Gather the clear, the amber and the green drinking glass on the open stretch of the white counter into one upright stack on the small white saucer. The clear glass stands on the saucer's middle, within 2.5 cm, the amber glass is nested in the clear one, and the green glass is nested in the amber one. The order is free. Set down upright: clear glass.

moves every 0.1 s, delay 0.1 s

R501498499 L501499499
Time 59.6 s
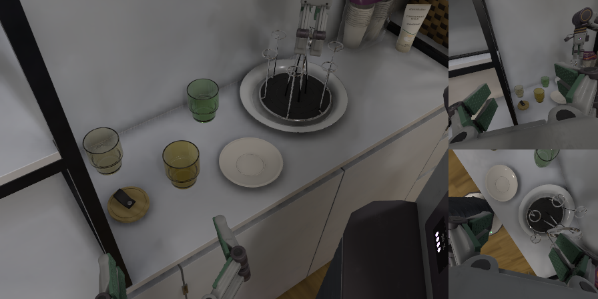C550 R544627436500600500519500598112e633614451 L486606306469507595594487531112e547684212

R498495494500499501500
R493490486500498503500
R484487477501496506500
R474485471501494509500
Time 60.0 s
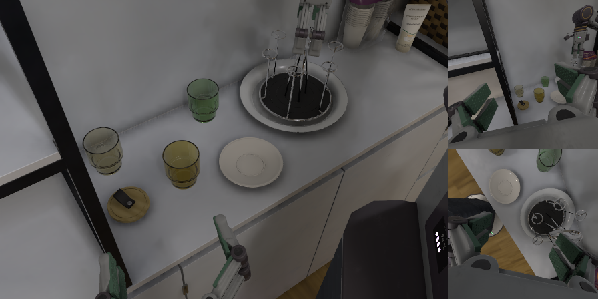C550 R541624432496600500517501599112e631613451 L486606306469507595594487531112e547684212

R465486469501493512500e473492508 Le499499500
R458489469501493514500e473492507
R454494472501493516500e476490505
R451499475500495517500e480489504
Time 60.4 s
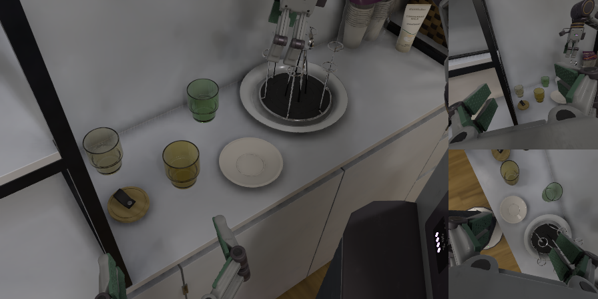C550 R525619419478598501506501600112e620609455 L486606306469507595594487531112e547684212

R450503479500497517500
R449507483501498517500
R448511485501500516500
R449514488501501514500e479484501 Le501500500
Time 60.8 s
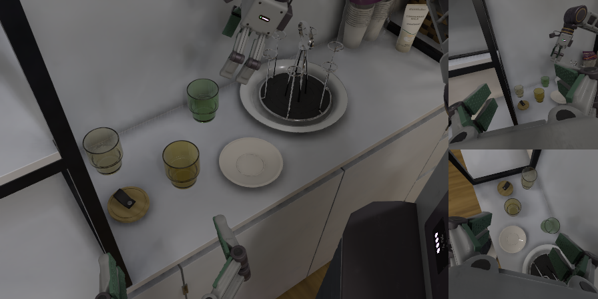C550 R502622411456590501502500600112e611604456 L486606306469507595594487531112e546684212

R449517490501501511500e475478500
R443521492e464470498
R442525494500500505500e458466494
R449525496
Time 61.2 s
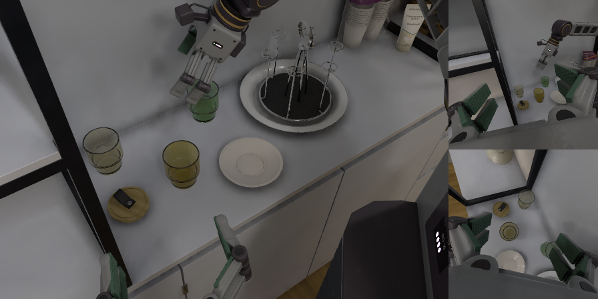C550 R479630406446584502503500600112e599595456 L487605306469507595594488531112e547684212

R454526499
R456528500e458476486
R457530501e456476482
R458531502e456481480
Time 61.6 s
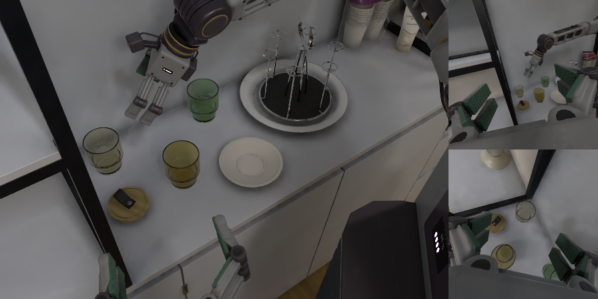C550 R458642406445584501503500600112e581583451 L486606306469507595594487531112e547684212

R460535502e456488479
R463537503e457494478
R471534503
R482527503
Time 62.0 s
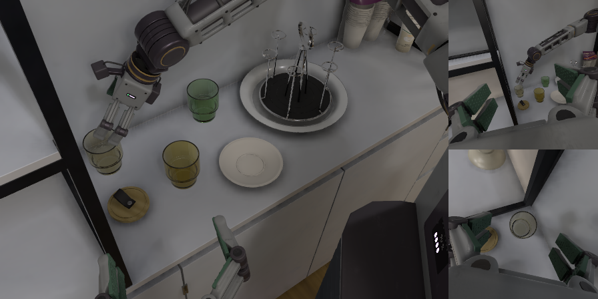C550 R440658406445584501503500600112e563577442 L486606306469507595594487531112e547684212

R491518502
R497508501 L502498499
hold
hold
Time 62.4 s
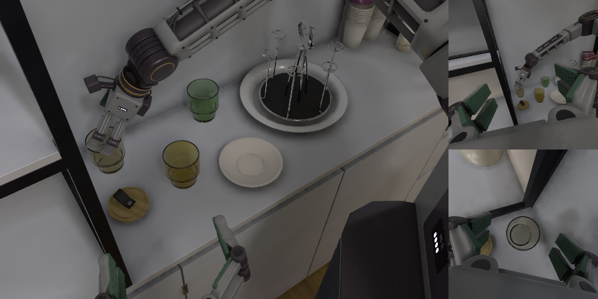C550 R436665407444583501503500600112e556579439 L486606306469507595594487531112e546684212

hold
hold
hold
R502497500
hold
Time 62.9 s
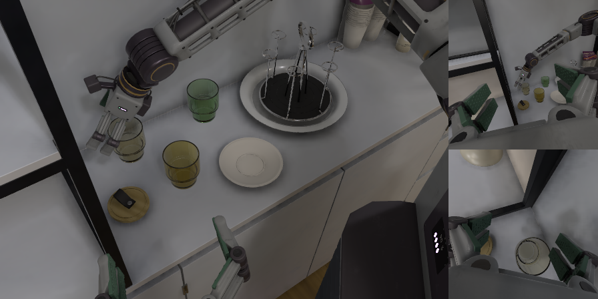C550 R436665407444583501503500600112e556580439 L486606306469507595594487531112e547684212

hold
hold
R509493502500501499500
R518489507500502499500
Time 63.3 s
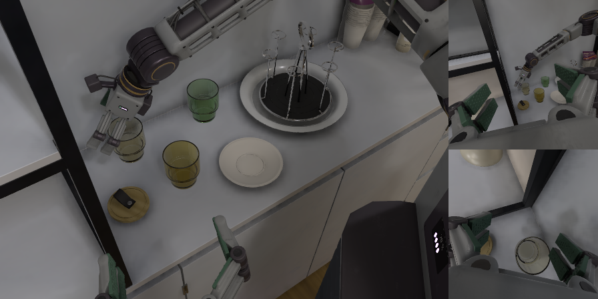C550 R436665407444583501503500600112e557579439 L486606306469507595594487531112e546684212

R526489514500505498500e517488505
R528497520501508496500e515487503
R517511516501506497500e503498501
R503527510500503498500e490507498
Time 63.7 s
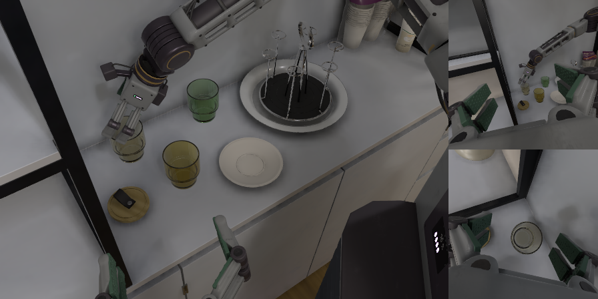C550 R446662413447585506510500599112e565575442 L487605306470507595594488531112e547684212

R493536505
R490536503
R493527501
R496516500
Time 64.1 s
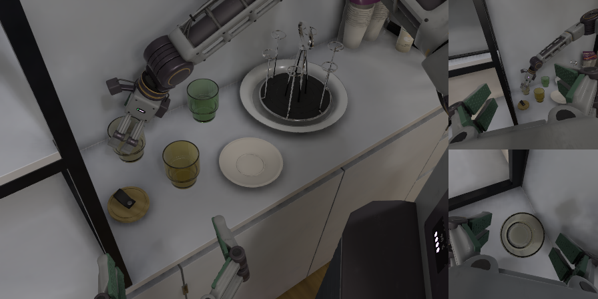C550 R444677417449586507513500599112e558579440 L486606306469507595594487531112e547684212

R499506499
hold
hold
R500498499500500500460
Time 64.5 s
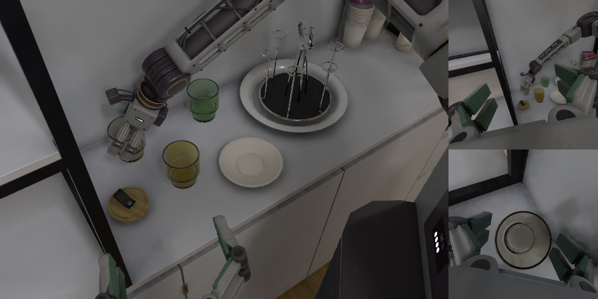C550 R443682417449586507513500599112e556581439 L486605306469507595594487531112e547684212

R500498499500500500460
R501498499500500500460
hold
hold
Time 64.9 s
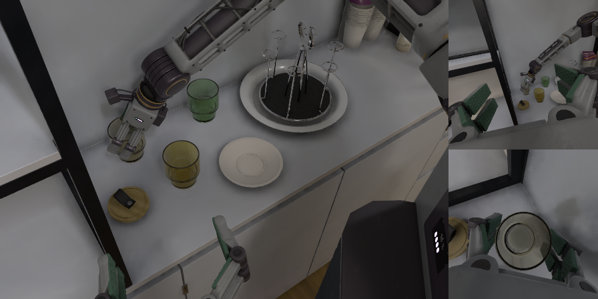C550 R443682417449586507513500599080e555581439 L486606306469507595594487531112e547684212

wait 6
R501497499
hold
hold
R501488499
R501477499
R503464500500497501500
R507456500500494500500
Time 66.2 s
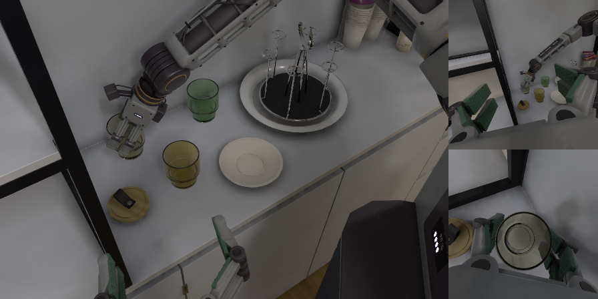C550 R443677417449586507513500599080e557580440 L486606306469507595594487531112e547684212

R518455502500492500500
R530461504500491500500
R540470504500490500500
R544478502500489500500
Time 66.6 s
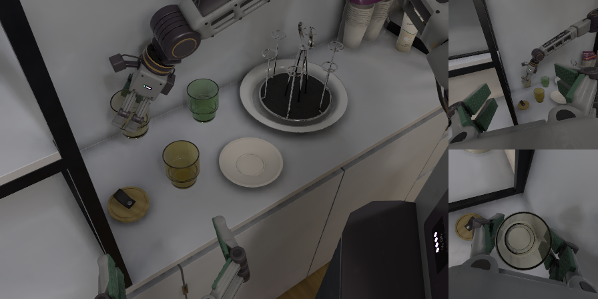C550 R450659418448585501501500600080e572577446 L486606306470507595594487531112e547684212

R544486500500489499500
R542491498500490499500e542529514
R540496496500490499500e540536512
R538499494500491500500
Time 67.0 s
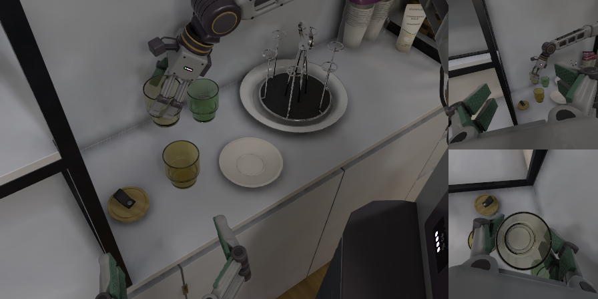C550 R469653419449585493485499599080e593587454 L486605306470507595594487531112e547684212

R537501493500491500500
R536504492500491499500
R535506491500492499500
R535508491500493500500e530546493
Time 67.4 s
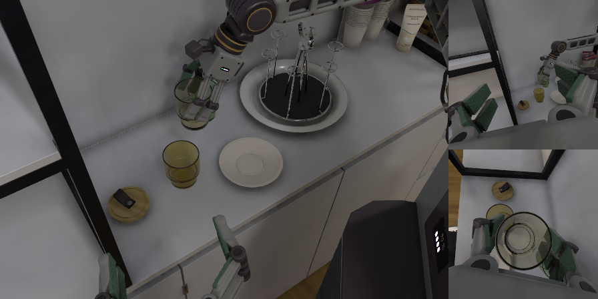C550 R485654417450585486472499596080e610606456 L486605306470507595594487531112e547684212

R537510489500493500500
R539513488500493499500
R539517486500495500500
R539521484
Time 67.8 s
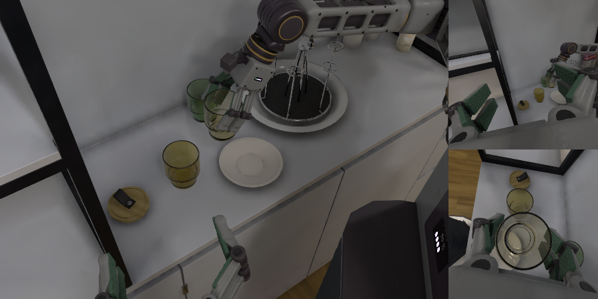C550 R501659413452585481462499592080e624628451 L486606306470507595594487531112e547684212

R532520485e529522480
R521516489
R511510494
hold
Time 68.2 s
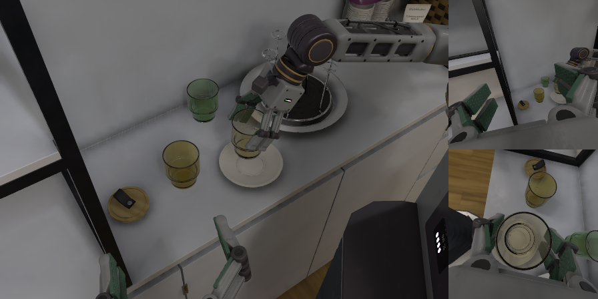C550 R514668408452585480460499592080e638640442 L487605306469507595594488531112e546684212

R502500499
hold
hold
hold
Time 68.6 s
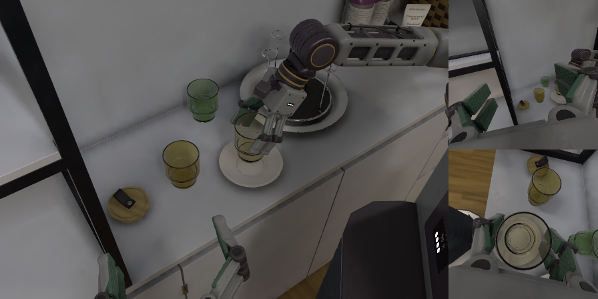C550 R515670407452586480460499592080e639641441 L486606306469507595594487531112e546684212

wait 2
R500498498
hold
R501498499
hold
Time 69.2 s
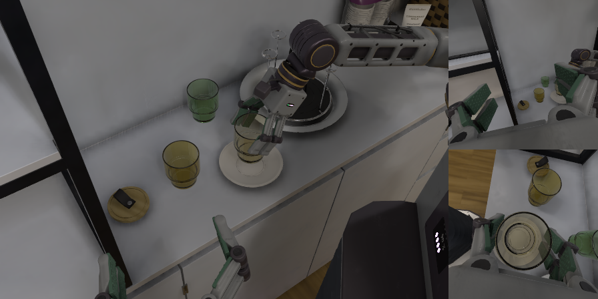C550 R515670407452586480460499592080e639641441 L486606306469507595594487531112e546684212

R502501499
R502509499
R502516499
R502518499
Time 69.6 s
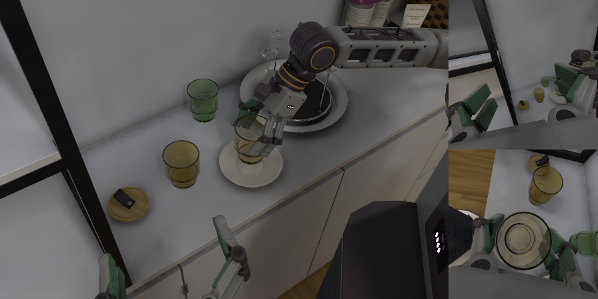C550 R515672407452586480460499592080e639641441 L486606306469507595594487531112e546684212

R501516499
R501512499
R501507499
hold
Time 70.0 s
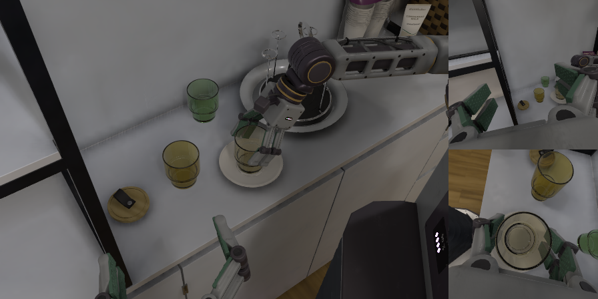C550 R515680407452586480460499592080e641642440 L486606306469507595594487531112e546684212

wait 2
R501498499
hold
R501500499
R501500499
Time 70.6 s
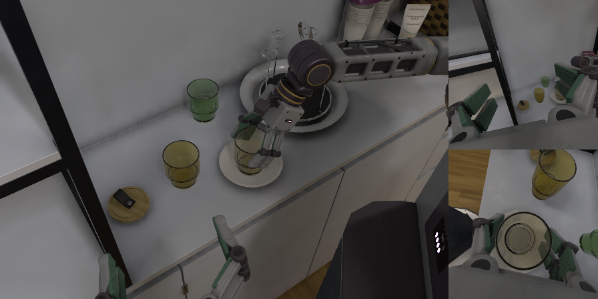C550 R515681407452586480460499592080e641642439 L486606306469507595594487531112e546684212

hold
hold
R501500499500500500532
hold
hold
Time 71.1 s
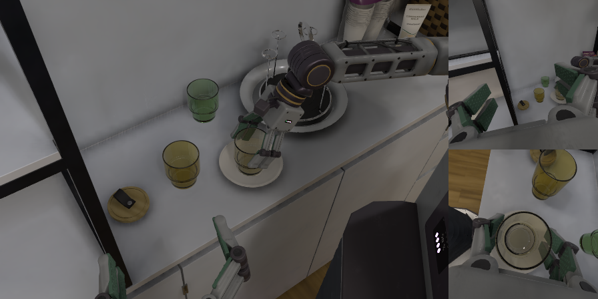C550 R515682407452586480460500592084e641642439 L486606306469507595594487531112e546684212

hold
hold
hold
R501495499
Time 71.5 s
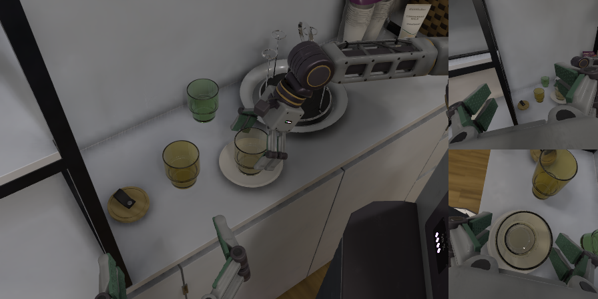C550 R515682407452586480460500592112e641642439 L486606306469507595594487531112e546684212

R501486499
R498475499
R490464497500499500500e480487516
R481458495500498500500e469478524
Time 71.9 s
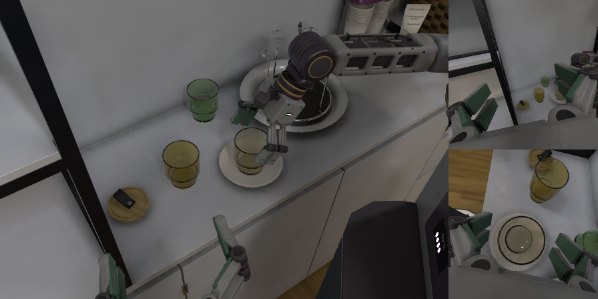C550 R514674407452585479460500592112e640642440 L486605306469507595594487531112e546684212

R474465494500498501500e463471525
R469474494e462462525
R470483493499499501500e465460521
R473491493499499501500e468462515
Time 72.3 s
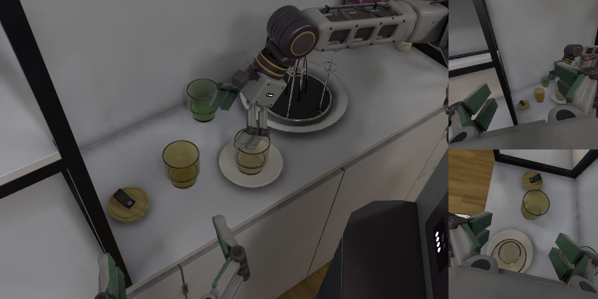C550 R502660404452585478458499591112e625629451 L486606306469507595594487531112e547684212

R475497493499499501500
R475502494499499502500
R476509494
R477513494e467454501
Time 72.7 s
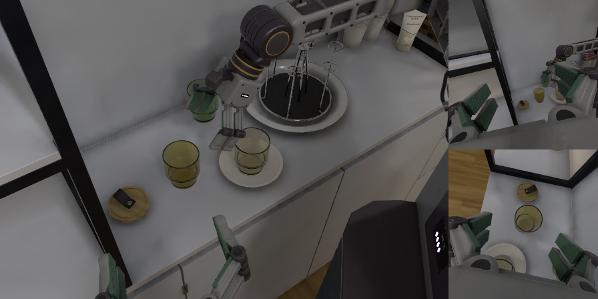C550 R490660402452584477457500590112e612610456 L486606306469507595594487531112e547684212

R480515493499499501500e468466498
R484517493e472476497
R491513496e482488498
Re492495499
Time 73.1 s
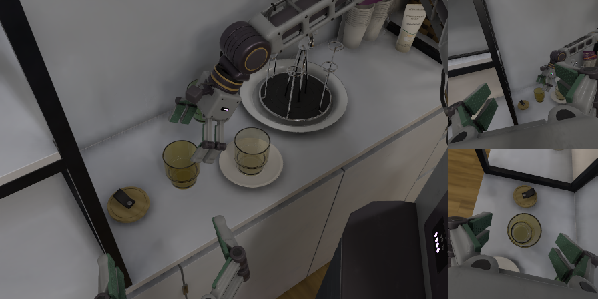C550 R481667399451584476456500590112e598594455 L486606306469507595594487531112e547684212

R501500499
hold
hold
hold
R498507499
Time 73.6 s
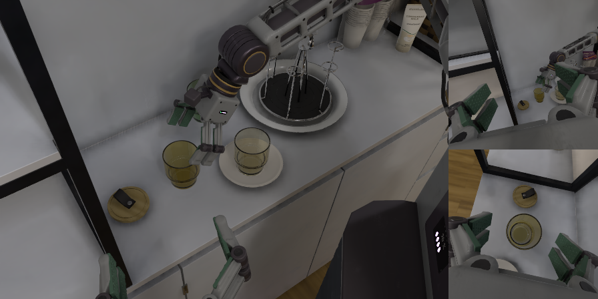C550 R481668399451584475456500590112e597593455 L486606306469507595594487531112e547684212

R494516499
R492524497
R491527496
R493522496
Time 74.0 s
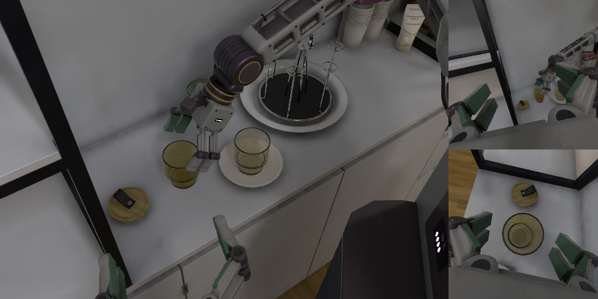C550 R478675399451584475456500590112e590590454 L486606306469507595594487531112e547683212

R496514497
R499506498
hold
hold
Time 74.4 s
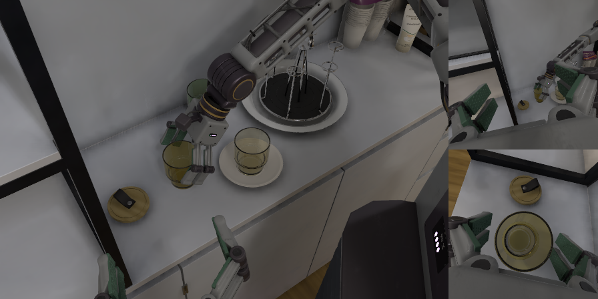C550 R476683398451584475456500590112e583588453 L486606306469507595594487531112e547683212

R501498499501500500460
R501498499501500500460
R501498499500500500461
hold
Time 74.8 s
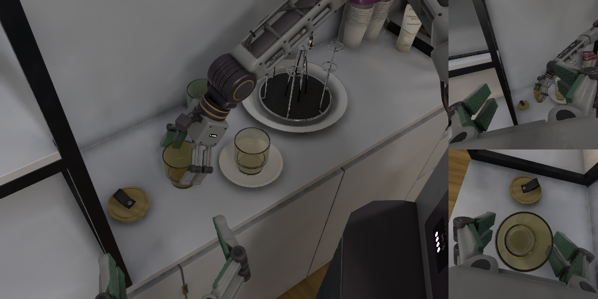C550 R476683397451584476456500590096e583588452 L486606306469507595594487531112e547683212

hold
hold
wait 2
R501489499
R501477500
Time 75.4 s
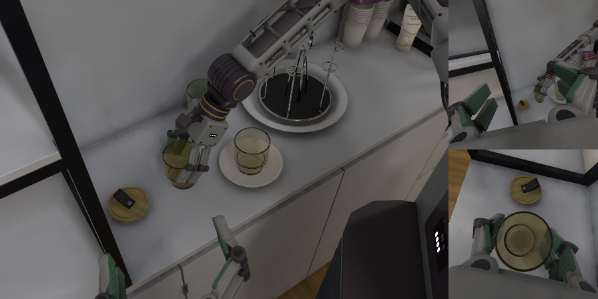C550 R476682398451584476456500590079e583588453 L486606306469507595594487531112e547683212

R503464501e517501503
R508455502e525507505
R517457505
R524462508
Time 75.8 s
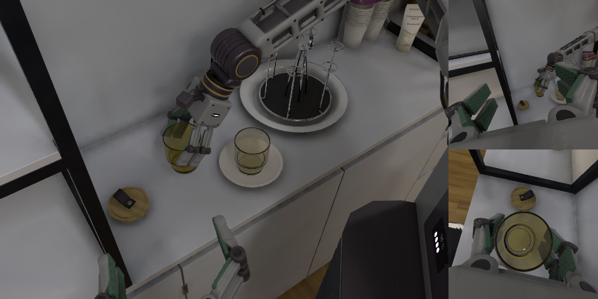C550 R478667399451584476456500590079e592589454 L486605306470507595594487531112e547684212

R526470508
R526476507500499500500
R526480506
R528482506e528542495
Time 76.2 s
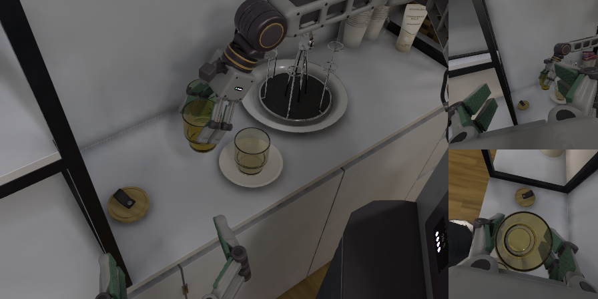C550 R490655403451583475455500589079e609605456 L486605306470507595594487531112e547684212

R532484506e528540491
R535489506e530538488
R536495504
R536502503
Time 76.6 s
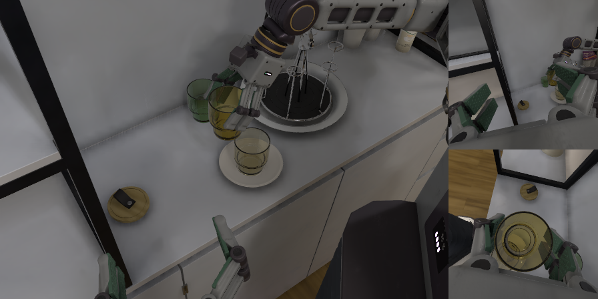C550 R504650406451583475455500589079e623625452 L486606306470507595594487531112e547684212

R529506502
R521511500
R512508499501500500500
R505502499
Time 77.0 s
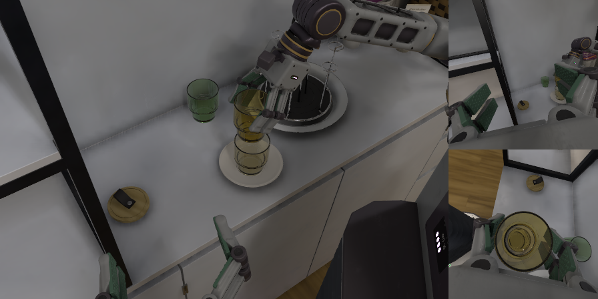C550 R515654407451584475455500589079e634639444 L486605306469507595594487531112e547684212

hold
hold
R501509498
R502520497
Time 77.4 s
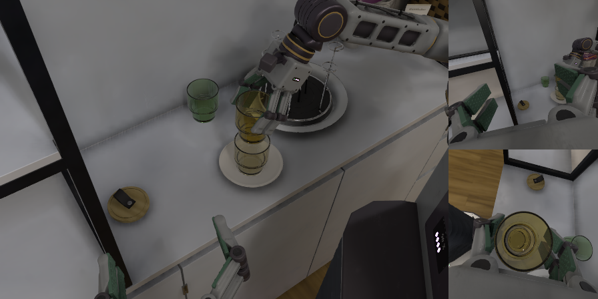C550 R515655407451584476455499589079e636640443 L486606306469507595594487531112e546684212

R502524497
R502524498
R501518499e505499498
R501510499e503497500
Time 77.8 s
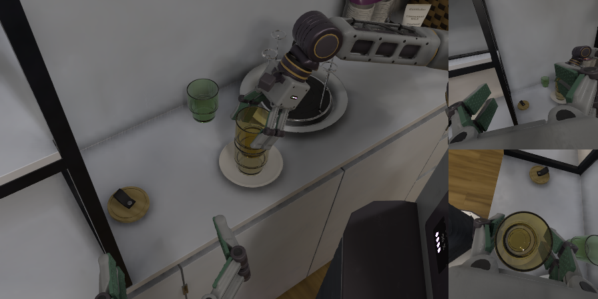C550 R515666407451584476455499589079e639643440 L486606306469507595594487531112e547684212

R501503499
hold
R501500499500500500500
hold
R501500499500500500533
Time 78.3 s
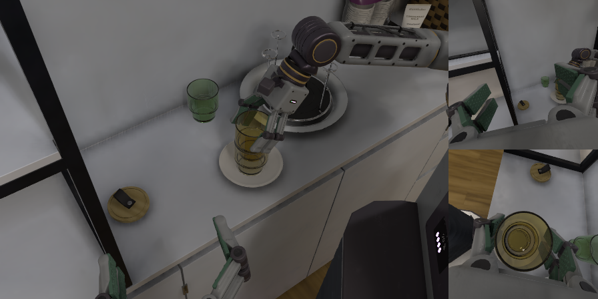C550 R515668407451584475455500589079e640642440 L486606306469507595594487531112e547684212

hold
hold
hold
hold
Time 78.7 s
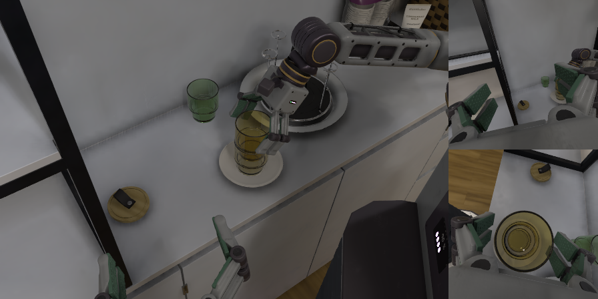C550 R515668407451584475455500589111e640642440 L486606306469507595594487531112e547684212

hold
R501496499
R501488499
R499478500500501500500
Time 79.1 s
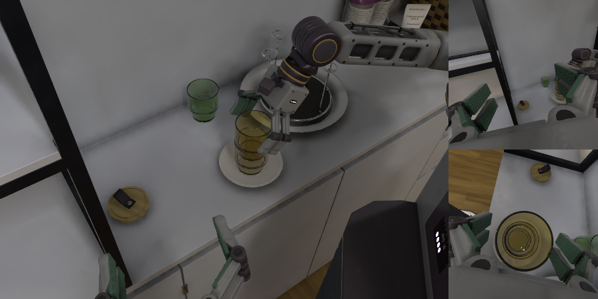C550 R516667407451584475455500589112e640642440 L486606306469507595594487531112e547684212

R493469506500506500500
R487465512500512500500
R483471518500516500500
R481479522501518500500
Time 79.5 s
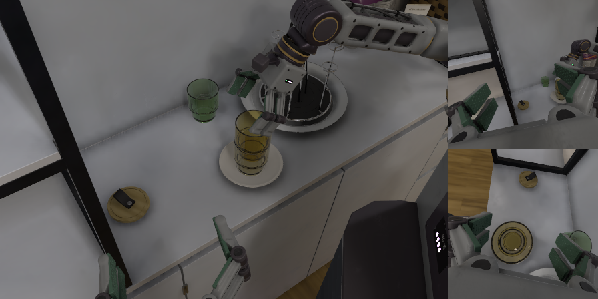C550 R511654411448583481467500594112e635640443 L486606306469507595594487531112e547684212

R481488524501518499500e483477515
R482494525500518500500e486478512
R484499525500518500500
R485502525500519500500
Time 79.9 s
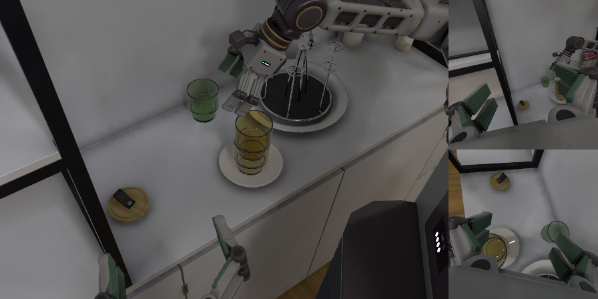C550 R503650422446584496494501600112e627631449 L486606306469507595594487531112e547684212

R486506524501519500500
R488509524501518500500
R489513525500518500500
R490516525500518500500
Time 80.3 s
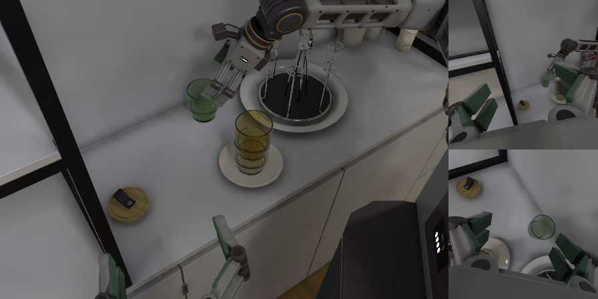C550 R496654433448584512523500597112e622624452 L486606306469507595594487531112e546684212

R491520526501518500500
R492523525501518500500
R494522520500514500500
R496518514500509500500
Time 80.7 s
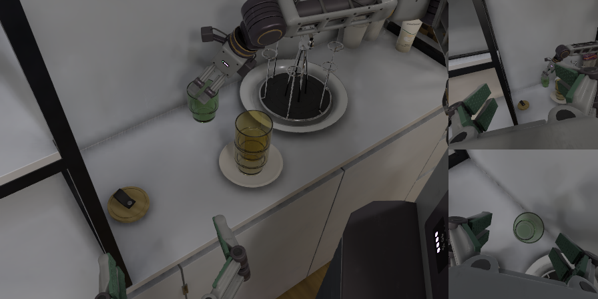C550 R491664445453585526548500587112e617617455 L486606306469507595594487531112e546684212

R499509506
R501501500501501500500
hold
hold
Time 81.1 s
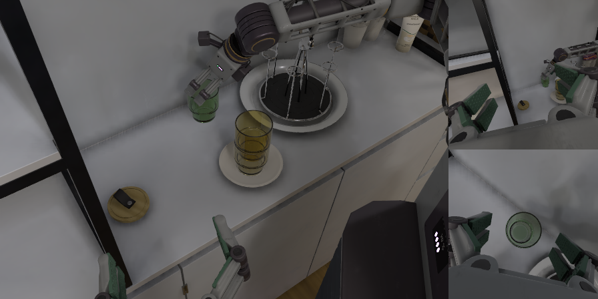C550 R490668448455585529554500584112e614613456 L486606306469507595594487531112e547684212

R498506502
R496516505
R494524506
R492526506
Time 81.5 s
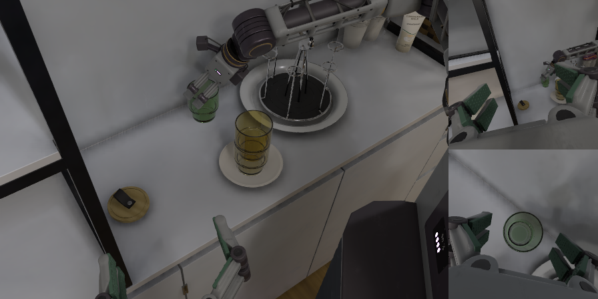C550 R489673449455585529553500584112e613611456 L486606306469507595594487531112e547684212

R493521504
R496514502
R499506500
hold
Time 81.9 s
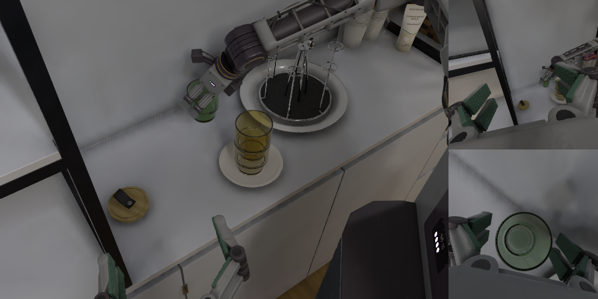C550 R486683451455585529553500585112e606604456 L486606306469507595594487531112e546684212

hold
R501497499500500500460
R501497499500500500460
R501498499500500500460
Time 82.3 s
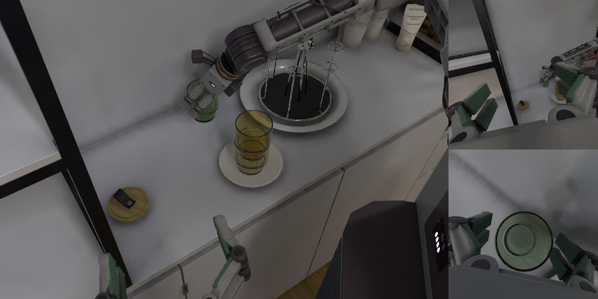C550 R486683451455585529553500585108e606604456 L486606306469507595594487531112e547684212

R501498499500500500469
hold
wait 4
R501489499
R501477499500499500500
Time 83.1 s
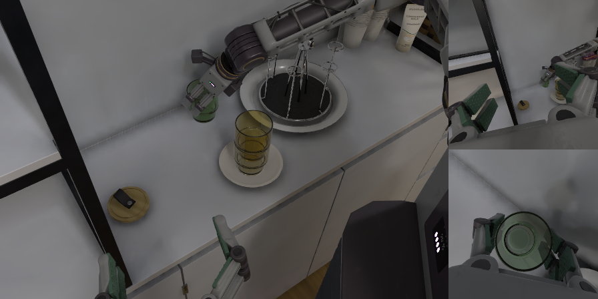C550 R486683451455585529553500585079e606604456 L486606306469507595594487531112e547684212

R501464497500496500500
R501455494500493500500
R502452487500488501500
R505455481500484501500e512513498
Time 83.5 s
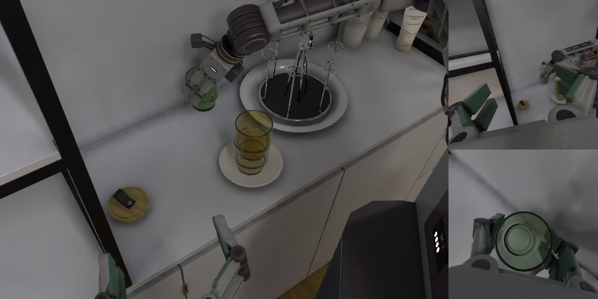C550 R486669450454585525548500588079e611609456 L486606306470507595594487531112e547684212

R507459478501483500500e509509498
R508463477501482500500e505508498
R509466476500482500500
R511470475500482500500
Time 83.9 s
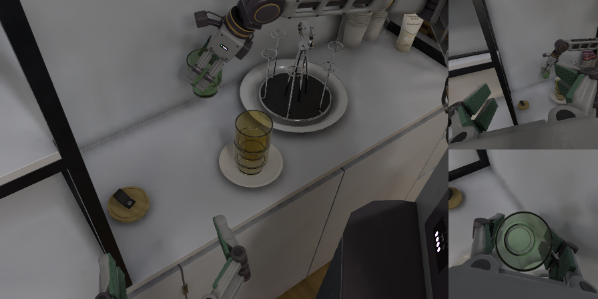C550 R489652442448584513525500597079e616616455 L486606306469507595594487531112e547684212

R513472474500482500500
R515474473500482500500
R518478471500482500500
R521482469500482500500
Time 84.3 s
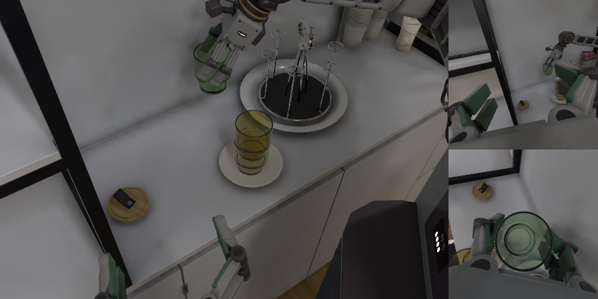C550 R494640431447585499498500600079e619621454 L486606306470507595594487531112e547684212

R524487468500483500500
R526492467500483500500
R530499466500482500500e510518492
R531506467499483499500e514519491
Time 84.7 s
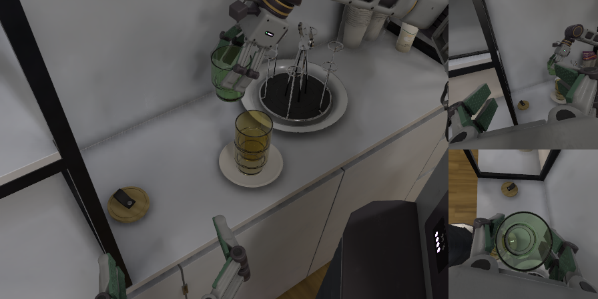C550 R504635418448584485472499596079e622628452 L486606306470507595594487531112e547684212

R525510474499488499500
R516511483500493500500
R508507491500496500500
R503501497
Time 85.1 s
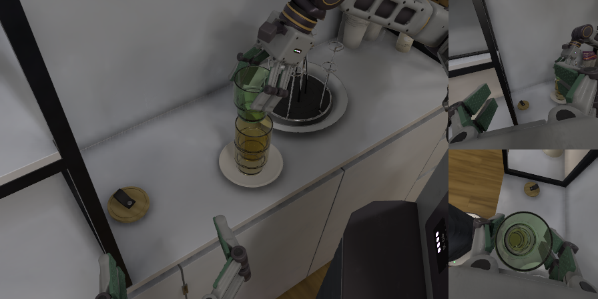C550 R515639407452584476454500589079e628637447 L486605306469507595594487531112e547684212

hold
hold
R502509498
R502520497
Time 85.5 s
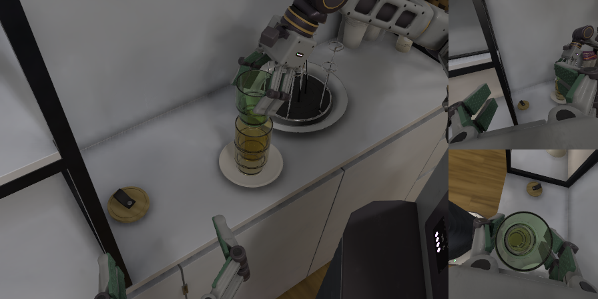C550 R515640407453584475453500588079e628638447 L486606306469507595594487531112e547684212

R501525497
R501524498
R501518499
R502510500
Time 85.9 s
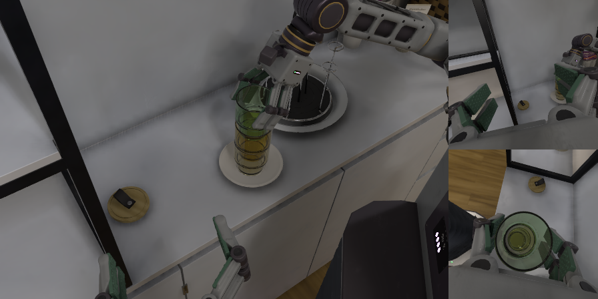C550 R515651406453584475453500588079e632642444 L486606306469507595594487531112e547684212

R502503499
hold
hold
hold
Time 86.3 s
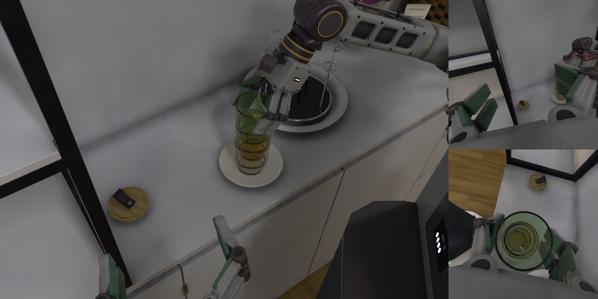C550 R515654406452584475453499588079e634643442 L486606306469507595594487531112e547684212

R501501499500500499533
hold
hold
hold
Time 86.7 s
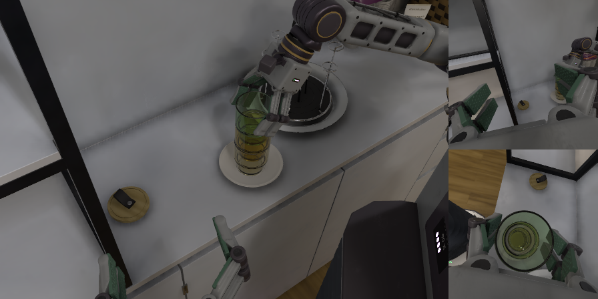C550 R515654406453585475453500588094e633643443 L486606306469507595594487531112e547684212

hold
hold
R504494501
R509486504
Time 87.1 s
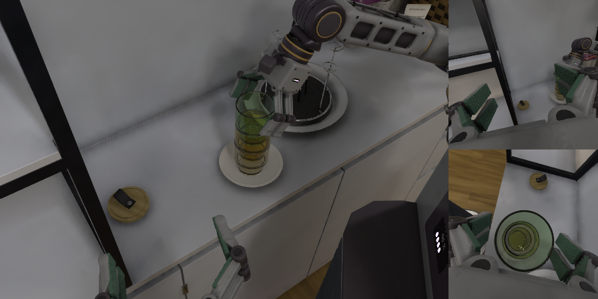C550 R516654406453585475453500588112e633643443 L486606306469507595594487531112e547684212

R518478509
R529472515500499500500e512512488
R536472521500497500500
R540476524500496500500
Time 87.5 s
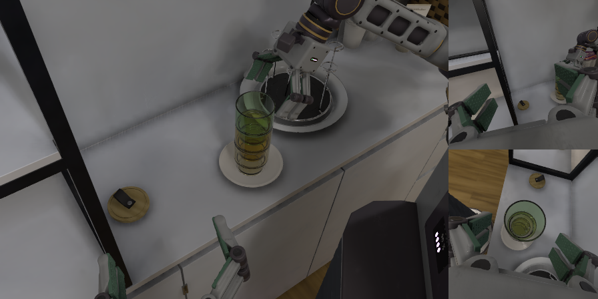C550 R525645412453584475452500588112e637647439 L486606306470507595594487531112e547684212

R536483522500497500500
R527489517500498499500
R517493510
hold
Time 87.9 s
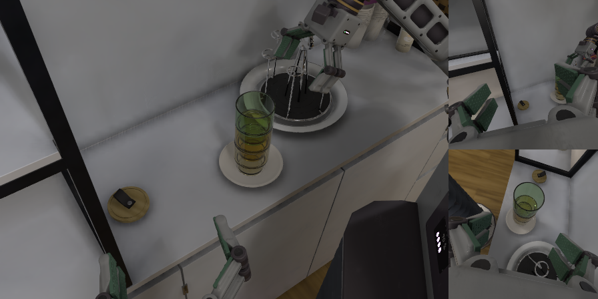C550 R539638421454584472449500586112e642655431 L486605306469507595594487531112e547684212

hold
hold
hold
hold
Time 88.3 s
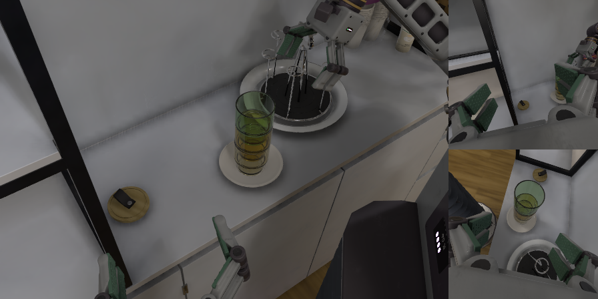C550 R540638421454584472449500586112e642655431 L486606306469507595594487531112e547684212

hold
hold
R501498499
hold
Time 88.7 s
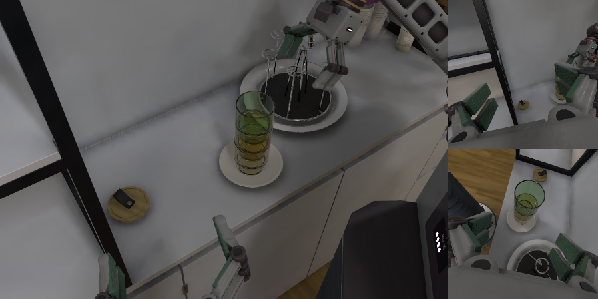C550 R540638422454585472449500586112e642655431 L486606306469507595594487531112e547684212

hold
hold
hold
hold
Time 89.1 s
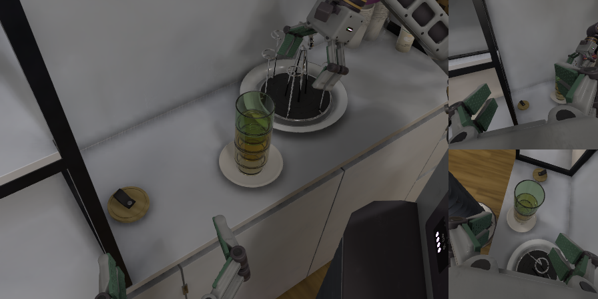C550 R540638422454585472449500586112e642655431 L486606306469507595594487531112e547684212

done
